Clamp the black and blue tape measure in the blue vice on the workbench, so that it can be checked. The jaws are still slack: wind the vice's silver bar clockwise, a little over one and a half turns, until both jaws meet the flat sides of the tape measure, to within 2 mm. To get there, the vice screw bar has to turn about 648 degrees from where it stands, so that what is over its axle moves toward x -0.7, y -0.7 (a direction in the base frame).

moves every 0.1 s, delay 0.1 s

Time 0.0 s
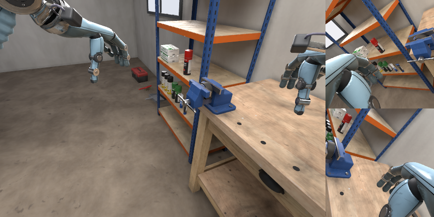C534 R581547335500600500538500592108t516523626i525655627m507655627r489656622l472656603e614535251 L464540358500600500462500408108t516477626i525345627m507345627r489344622l472344603e399543298

hold
Lt507496501i500496499m500499500
Lt536473500i501482492m500487499r500495499l500499499
Lt559442483i502468480m499463490r498480493l496495495
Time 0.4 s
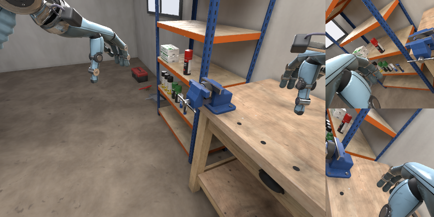C534 R581547335500600500539500592108t516523626i525655627m507655627r489656622l472656603e614535251 L464540358500600500462500408108t528470628i525338625m507341627r489343622l472344603e399543298

Lt553418457i503462468m498455482r495467484l491490489
Lt514414439i503471469m498456468r493463476l486483479
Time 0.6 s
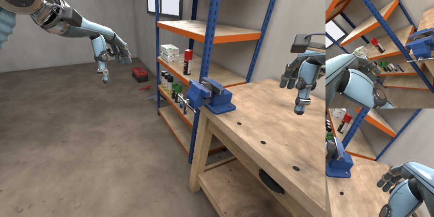C534 R581547335500600500539500592108t516523626i525655627m507655627r489656622l472656603e614535251 L464540358500600500462500408103t567438620i527319614m506318623r488330618l470343602e399543298

Lt485439452i502484480m499475476r494472475l487483477
Lt479470476m500490488r497489487l492492489
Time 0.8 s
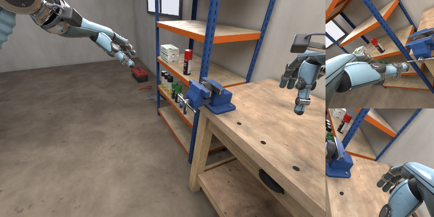C534 R581547335500600500539500592108t516523626i525655627m507655627r489656622l472656603e614535251 L464540358500600500462500408064t575372569i529298590m505286598r482300598l460330587e399543298

Lt487491494i501500501m500502501r499496493l497498496
Lt492501506i502510515m500530527r500513514l499501501
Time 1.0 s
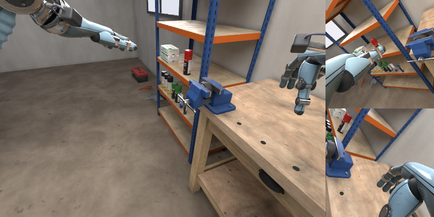C534 R581547335500600500539500592108t516523626i525655627m507655627r489656622l472656603e614535251 L464540358500600500462500408057t565364564i529296588m505285596r481298593l457328583e399543298

R500500500 Lt490508515i503518523m500602538r504572540l504531525
Lt482513519i502531532m501641490r509630512l515586522
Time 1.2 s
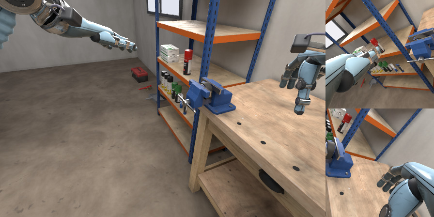C534 R581547335500600500538500592108t516523626i525655627m507655627r489656622l472656603e614535252 L464540358500600500462500408034t558366571i531306602m505326628r482320615l458335593e399543298

Lt478514515i501525523m501610446r509623454l522608480
Lt483508507m501548443r506567433l514576446
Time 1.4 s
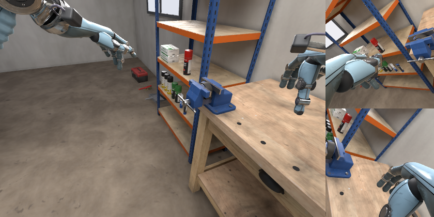C534 R581547335500600500538500592108t516523626i525655627m507655627r489656622l472656603e614535252 L464540358500600500462500408000t549373581i532321618m505416617r487405624l469392614e399544298

R500499499 Lt490505502i500507506l509526455
Lt496503501m500502491r500501488l503502483
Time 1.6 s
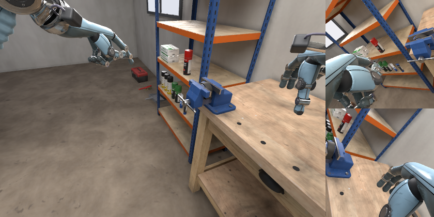C534 R581547335500600500538500592108t516523626i525655627m507655627r489656622l472656603e614535252 L464540358500600500462500408000t537378585i532330625m506437577r491442570l478443568e399543298

Lm500500493
L505505501500500496500i500501500r499500498l501500497
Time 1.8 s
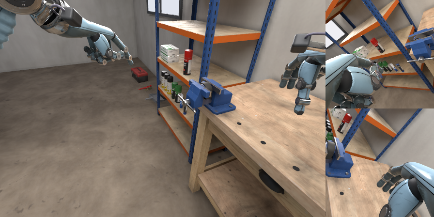C534 R581547335500600500538500592108t516523626i525655627m507655627r489656622l472656603e614535251 L464540358500600500462500408000t535380585i532332627m506438573r491442565l479443561e399544298

L512514503500499489500
L518523506499498482500l500500497
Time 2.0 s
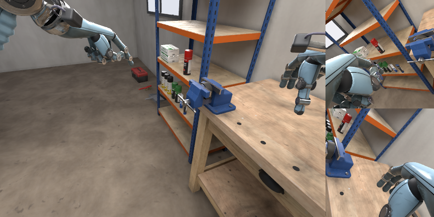C534 R581547335500600500538500592108t516523626i525655627m507655627r489656622l472656603e614535252 L467543359508600500462503407000t535381585i532333627m506437569r490442563l479443559e399549298

L524530508499497476500
L527535509499497474500
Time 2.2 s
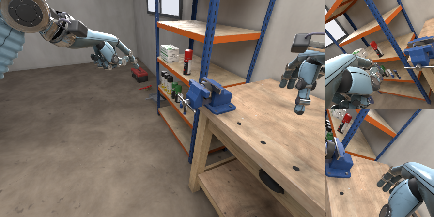C534 R581547335500600500538500592108t516523626i525655627m507655627r489656622l472656603e614535251 L472547361521598499464507407000t535381585i532333627m506437569r490442563l479443558e401560298

L528536510499497473500l501499499
L529536509499497473500
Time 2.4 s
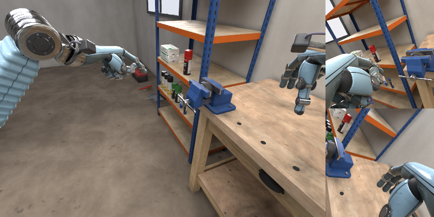C534 R581547335500600500538500592108t516523626i525655627m507655627r489656622l472656603e614535251 L479555363540592499468513406000t535381585i532333627m506437569r490442563l478443558e405574295

L529537509499497473500
L529538509499496473500
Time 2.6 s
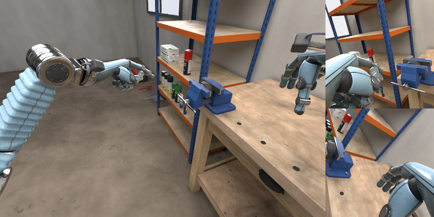C534 R581547335500600500538500592108t516523626i525655627m507655627r489656622l472656603e614535251 L486563365558581499474518405000t535381585i532333627m506437569r490442563l479442557e410588290

L529539509499496473500
L530538509499497473500
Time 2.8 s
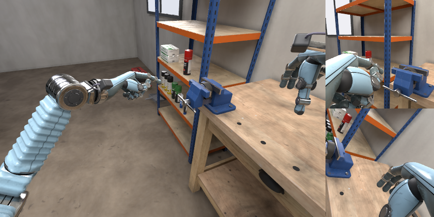C534 R581547335500600500538500592108t516523626i525655627m507655627r489656622l472656603e614535251 L493571367574567501481522404000t535381585i532333627m506437569r490442563l479442557e419601283

L531539509499497474500
L531540509499496474500
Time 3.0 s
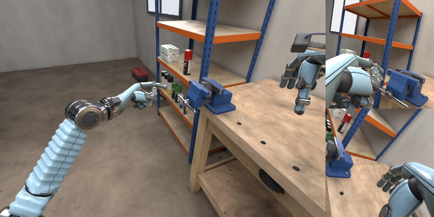C534 R581547335500600500539500592108t516523626i525655627m507655627r489656622l472656603e614535251 L502580370589546502489525404000t535381585i532333627m506437569r490442563l479442557e428610276

L532539508499497473500
L529534507499497476500
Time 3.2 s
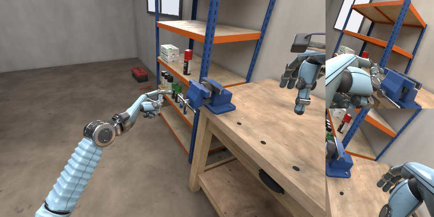C534 R581547335500600500539500592108t516523626i525655627m507655627r489656622l472656603e614535252 L508586372595532503495525403000t535381585i532333627m506437569r490442563l479442557e436615271

L521527506499497482500
L512517504499498490500e503500501
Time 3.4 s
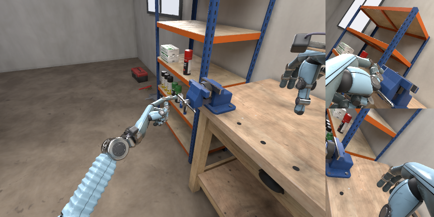C534 R581547335500600500538500592108t516523626i525655627m507655627r489656622l472656603e614535252 L515593374599512506502525403000t535381585i532333627m506437569r490442563l479442557e438616270

Le502500500
hold
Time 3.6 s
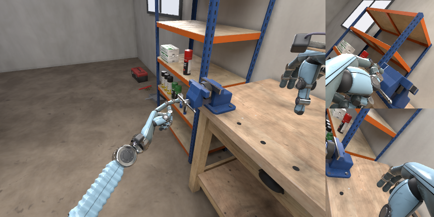C534 R581547335500600500538500592108t516523626i525655627m507655627r489656622l472656603e614535251 L516595374599509506504525403000t535381585i532333627m506437569r490442563l479442557e439616270

L500501500500500500500
hold
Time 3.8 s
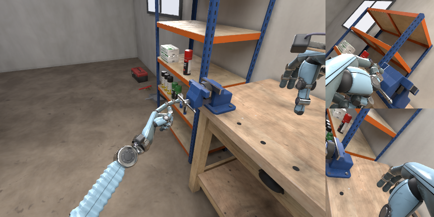C534 R581547335500600500538500592108t516523626i525655627m507655627r489656622l472656603e614535252 L516595374599509506504525403000t535381585i532333627m506437569r490442563l479442557e439616270

hold
hold
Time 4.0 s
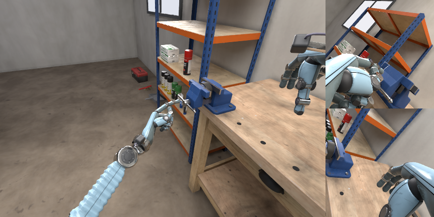C534 R581547335500600500538500592108t516523626i525655627m507655627r489656622l472656603e614535251 L516595374599509506504525403000t535381585i532333627m506437569r490442563l479442557e438616270

hold
L514502504
L528504508
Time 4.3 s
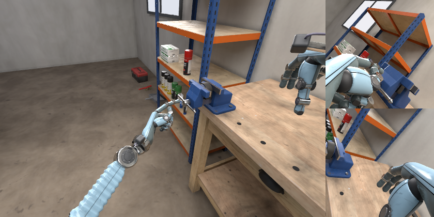C534 R581547335500600500538500592108t516523626i525655627m507655627r489656622l472656603e614535252 L516595375599510507504525403000t535381585i532333627m506437569r490442563l479442557e440616271

L532504509
L529504508
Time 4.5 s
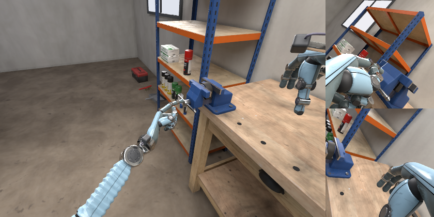C534 R581547335500600500539500592108t516523626i525655627m507655627r489656622l472656603e614535251 L525597377599509506504525403000t535381585i532333627m506437569r490442563l479442557e446616274

L522506504
L517509500
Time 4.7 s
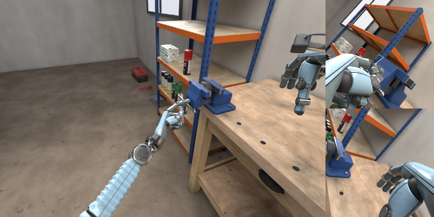C534 R581547335500600500539500592108t516523626i525655627m507655627r489656622l472656603e614535251 L530597378599509506504525403000t535381585i532333627m506437569r490442563l479442557e450616276

L511511498
L507513496
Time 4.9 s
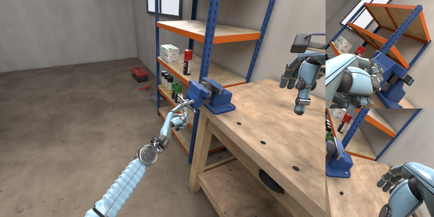C534 R581547335500600500538500592108t516523626i525655627m507655627r489656622l472656603e614535252 L533599378599509506504525403000t535381585i532333627m506437569r490442563l479442557e449616277

L504518497
L500524500
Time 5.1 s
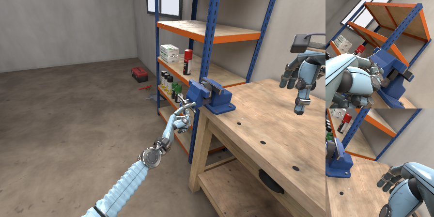C534 R581547335500600500538500592108t516523626i525655627m507655627r489656622l472656603e614535252 L535603377599509507504525403000t535381585i532333627m506437569r490442563l479442557e443613281

L495530507
L493535514i496501501
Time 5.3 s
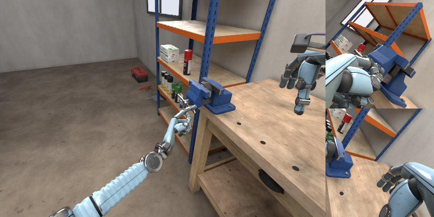C534 R581547335500600500538500592108t516523626i525655627m507655627r489656622l472656603e614535252 L535607378599509507504526404000t535381585i536333627m506437569r490442563l479442557e438607289

L490530522i496500500
L487522529i495498499
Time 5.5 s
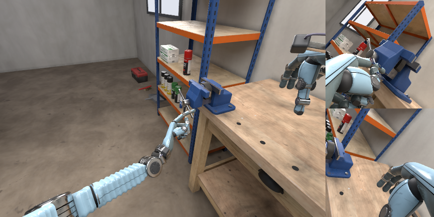C534 R581547335500600500538500592108t516523626i525655627m507655627r489656622l472656603e614535252 L533614381599509507504527404000t535381585i535335628m506437569r490442563l479442557e438603295

L485511533i495497498
L485500535i495495497
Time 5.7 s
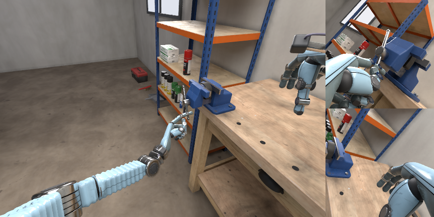C534 R580547336500600500538500592108t516523626i525655627m507655627r489656622l472656603e614535252 L531618387599509506503527404000t535381585i534338629m506437569r490442563l479442557e440598300

L486489533i496493496
L487479530
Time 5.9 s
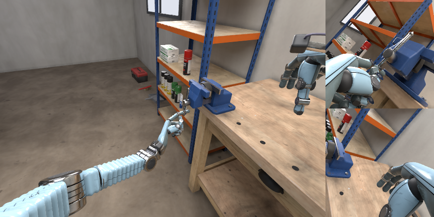C534 R580547335500600500538500592108t516523626i525655627m507655627r489656622l472656603e614535252 L528617394599509506503526404000t535381585i531339630m506437569r490442563l479442557e441594304

R500500500 L492471522
L496464513i501490495
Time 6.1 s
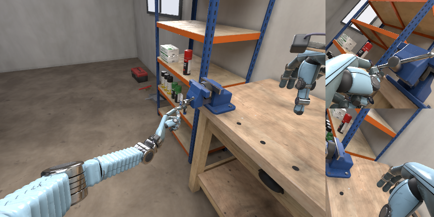C534 R580547335500600500538500592108t516523626i525655627m507655627r489656622l472656603e614535252 L525613399599510506503525403000t535381585i527339630m506437569r490442563l479442557e440591306

L500462502i502490494
L505462492i502491494
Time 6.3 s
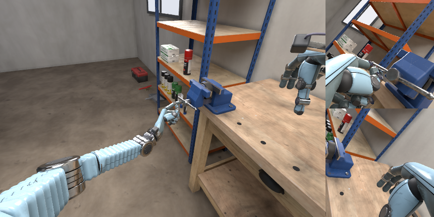C534 R581547335500600500538500592108t516523626i525655627m507655627r489656622l472656603e614535251 L525606401599510506504524403000t535381585i526334628m506437569r490442563l479442557e437590306

L509467481i503493495
R499499499 L514473473i505496497
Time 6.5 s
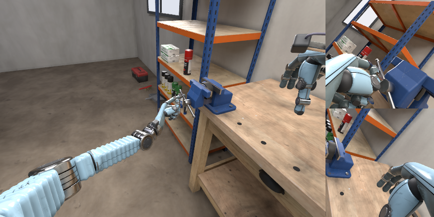C534 R581547335500600500538500592108t516523626i525655627m507655627r489656622l472656603e614535251 L526598398599510506504523403000t535381585i524329624m506437569r490442563l479442557e436595301

R500499498 L516484468i506500500
L515494466i508501501
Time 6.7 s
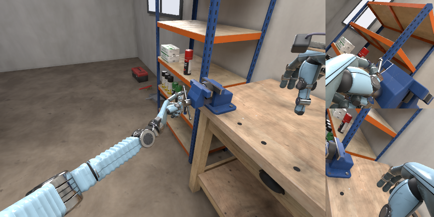C534 R581547335500600500539500592108t516523626i525655627m507655627r489656622l472656603e614535251 L529594393599510506504523403000t535381585i525324621m506437569r490442563l479442557e445608290

L514506467i506506504
L514515469i506508506
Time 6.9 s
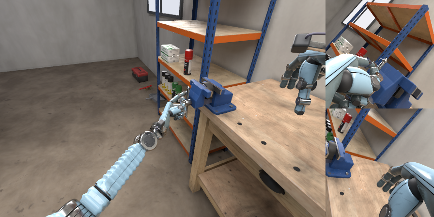C534 R581547335500600500539500592108t516523626i525655627m507655627r489656622l472656603e614535251 L532594385599510507505524403000t535381585i531321619m506437569r490442563l479442557e451613282

L513525475i505510507
L512533482i503512509
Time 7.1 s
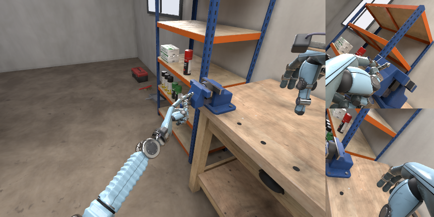C534 R581547335500600500539500592108t516523626i525655627m507655627r489656622l472656603e614535251 L534599380599509508505525403000t535381585i536322619m506437569r490442563l479442557e450615279

L507538492i500513509
L502540502i498513509
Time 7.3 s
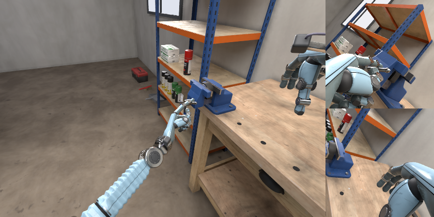C534 R581547335500600500539500592108t516523626i525655627m507655627r489656622l472656603e614535252 L535606379599508508506526404000t535381585i541326622m506437569r490442563l479442557e443611284

L497538513i494510507
R501501501 L493533522i491511507
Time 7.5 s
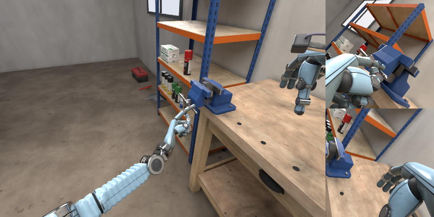C534 R581547335500600500539500592108t516523626i525655627m507655627r489656622l472656603e615535252 L535611380599508508506527404000t535381585i542331625m506437569r490442563l479442557e441606291

L489523529i490509505
L487514533i490504503
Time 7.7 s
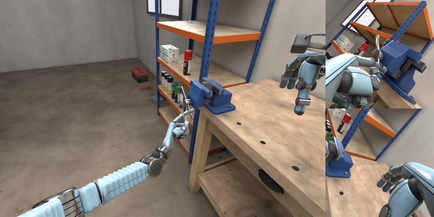C534 R581547335500600500539500592108t516523626i525655627m507655627r489656622l472656603e614535252 L532617387599508507505527404000t535381585i536342632m506437569r490442563l479442557e442601298

R500500500 L486501534i493501501
R499500501 L486490533i496496498
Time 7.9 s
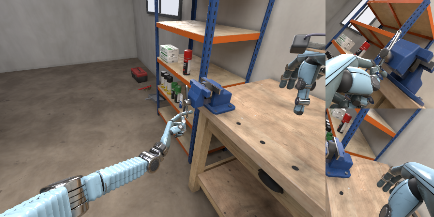C534 R580547336500600500538500592108t516523626i525655627m507655627r489656622l472656603e614535252 L530617392599508507504527404000t535381585i533346634m506437569r490442563l479442557e443597303

L488479527i496492495
L492471520i498489494
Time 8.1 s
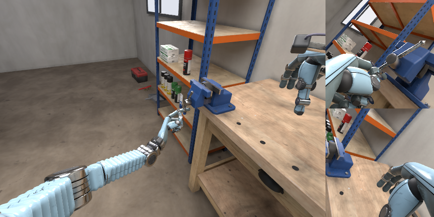C534 R580547336500600500538500592108t516523626i525655627m507655627r489656622l472656603e614535252 L528614398599509507504526404000t535381585i530350635m506437569r490442563l479442557e443593306

L496465511i500484492
L500462501i502483492
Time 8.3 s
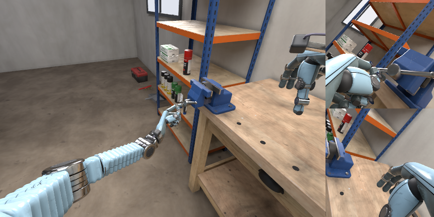C534 R580547335500600500538500592108t516523626i525655627m507655627r489656622l472656603e614535251 L526607401599510507504524403000t535381585i524344632m506437569r490442563l479442557e440591306

R500499498 L507462488i502488494
L511466479i504491495
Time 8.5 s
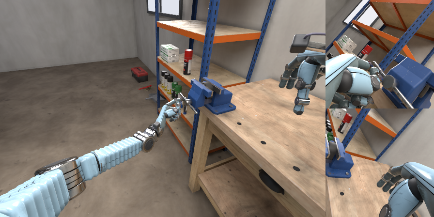C534 R580547335500600500538500592108t516523626i525655627m507655627r489656622l472656603e614535251 L528599399599510506504522403000t535381585i523334628m506437569r490442563l479442557e438594303

L514476472i506493496
L514486467i508497498
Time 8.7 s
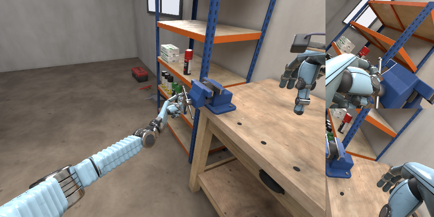C534 R581547335500600500538500592108t516523626i525655627m507655627r489656622l472656603e614535251 L529595396599510506504523403000t535381585i523329624m506437569r490442563l479442557e442603295

L514499466i508501501
L515509467i507502501
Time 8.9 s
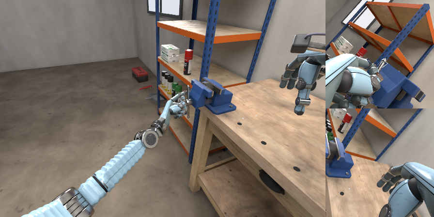C534 R581547335500600500539500592108t516523626i525655627m507655627r489656622l472656603e614535251 L532593389599510507504523403000t535381585i528323620m506437569r490442563l479442557e450611285

L514517472i507505503
L512521478i506507505
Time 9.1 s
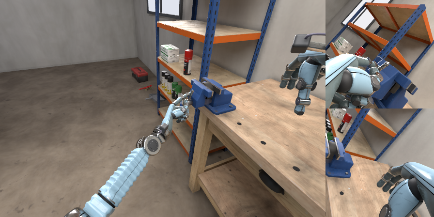C534 R581547335500600500539500592108t516523626i525655627m507655627r489656622l472656603e614535251 L534596383599509507505524403000t535381585i532322619m506437569r490442563l479442557e452614280

L509522485i504508505
L506522492i500509506
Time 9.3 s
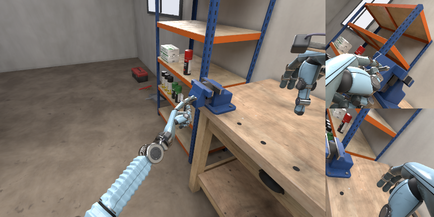C534 R581547335500600500539500592108t516523626i525655627m507655627r489656622l472656603e614535251 L536599380599509508505525403000t535381585i538323619m506437569r490442563l479442557e450615279

L504519496i499509506
L503515497i498509506
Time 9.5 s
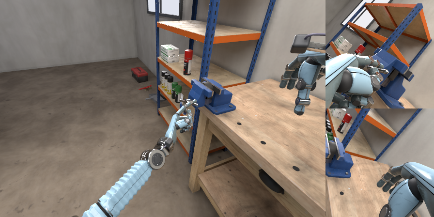C534 R581547335500600500539500592108t516523626i525655627m507655627r489656622l472656603e614535252 L536603379599509508505525403000t535381585i539327622m506437569r490442563l479442557e447613281

L502511498i495509506
Li494509506
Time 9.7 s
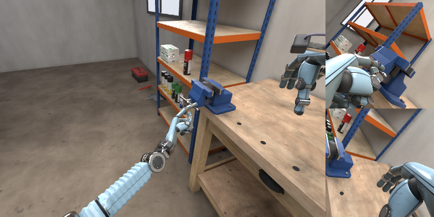C534 R581547335500600500539500592108t516523626i525655627m507655627r489656622l472656603e614535252 L537605378599509507505525403000t535381585i539331625m506437569r490442563l479442557e446612282

Li493508506
Li496507505
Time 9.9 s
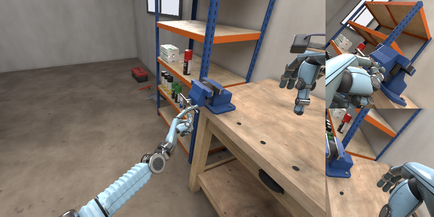C534 R581547335500600500538500592108t516523626i525655627m507655627r489656622l472656603e614535252 L537606378599509507504525403000t535381585i534337629m506437569r490442563l479442557e445612283

Li496504503
Li496503502
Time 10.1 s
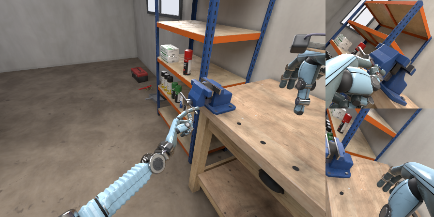C534 R581547335500600500538500592108t516523626i525655627m507655627r489656622l472656603e614535252 L537606378599509507504525403000t535381585i533340631m506437569r490442563l479442557e445612283

L498499499i497499500
L494494498i497498499
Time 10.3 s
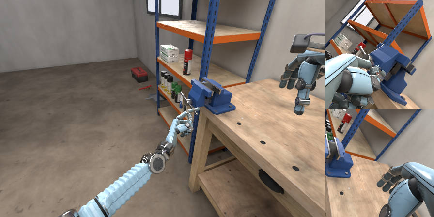C534 R581547335500600500538500592108t516523626i525655627m507655627r489656622l472656603e614535252 L537606378599509507504525403000t535381585i531340631m506437569r490442563l479442557e445612282

L486490495i498497498
R500499499 L475491490i500496497
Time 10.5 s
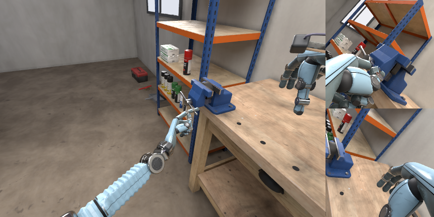C534 R580547335500600500538500592108t516523626i525655627m507655627r489656622l472656603e614535252 L535605377599510506504525403000t535381585i529339631m506437569r490442563l479442557e444614279

L465495486i502496497
L458497483i503496498
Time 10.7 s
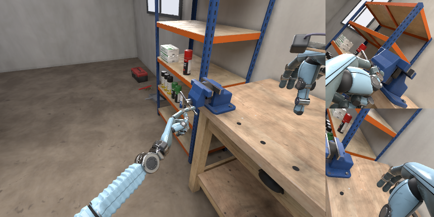C534 R580547335500600500538500592108t516523626i525655627m507655627r489656622l472656603e614535252 L528603375599510507504524403000t535381585i529336629m506437569r490442563l479442557e438614275

L457498482
L463499484
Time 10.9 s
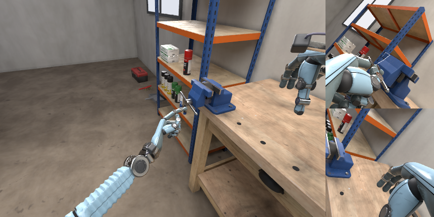C534 R581547335500600500538500592108t516523626i525655627m507655627r489656622l472656603e614535252 L519603371599510507504524403000t535381585i532333627m506437569r490442563l479442557e428612272

L473499488
R500500500 L488499494
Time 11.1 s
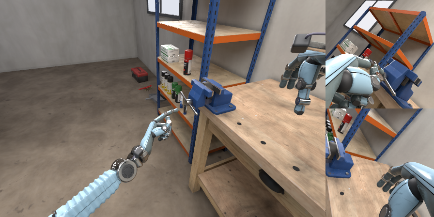C534 R581547335500600500538500592108t516523626i525655627m507655627r489656622l472656603e614535252 L511603368599510507504524403000t535381585i532333627m506437569r490442563l479442557e420608270

hold
hold
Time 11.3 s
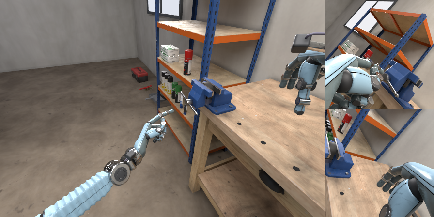C534 R581547335500600500538500592108t516523626i525655627m507655627r489656622l472656603e614535252 L509603367599510507504524403000t535381585i532333627m506437569r490442563l479442557e418607271

L500500499
hold
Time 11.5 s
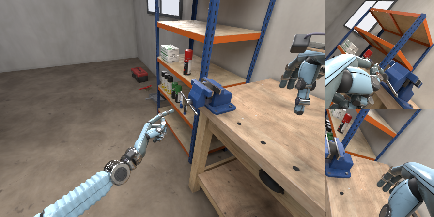C534 R581547335500600500539500592108t516523626i525655627m507655627r489656622l472656603e614535252 L509603367599510506504525403000t535381585i532333627m506437569r490442563l479442557e418607271

hold
L500499500
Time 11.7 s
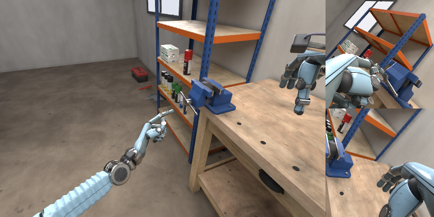C534 R581547335500600500539500592108t516523626i525655627m507655627r489656622l472656603e614535252 L509603367599510506504525403000t535381585i532333627m506437569r490442563l479442557e418607271

hold
hold
hold
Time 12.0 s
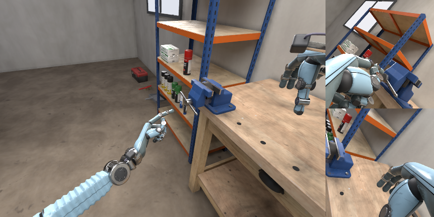C534 R580547335500600500538500592108t516523626i525655627m507655627r489656622l472656603e614535252 L509603367599510506504525403000t535381585i532333627m506437569r490442563l479442557e418607271

hold
hold
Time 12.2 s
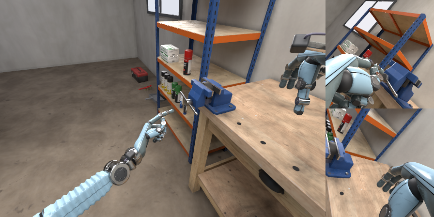C534 R580547335500600500538500592108t516523626i525655627m507655627r489656622l472656603e614535252 L509603367599510506504525403000t535381585i532333627m506437569r490442563l479442557e418607271

hold
hold
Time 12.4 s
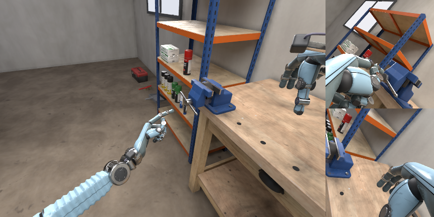C534 R580547335500600500538500592108t516523626i525655627m507655627r489656622l472656603e614535252 L509603367599510506504525403000t535381585i532333627m506437569r490442563l479442557e418607271

hold
hold
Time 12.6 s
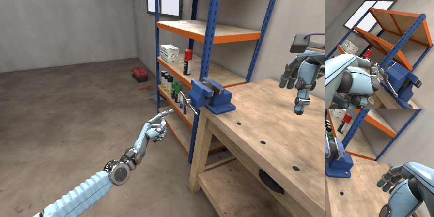C534 R580547335500600500538500592108t516523626i525655627m507655627r489656622l472656603e614535252 L509603367599510506504525403000t535381585i532333627m506437569r490442563l479442557e418607271

done
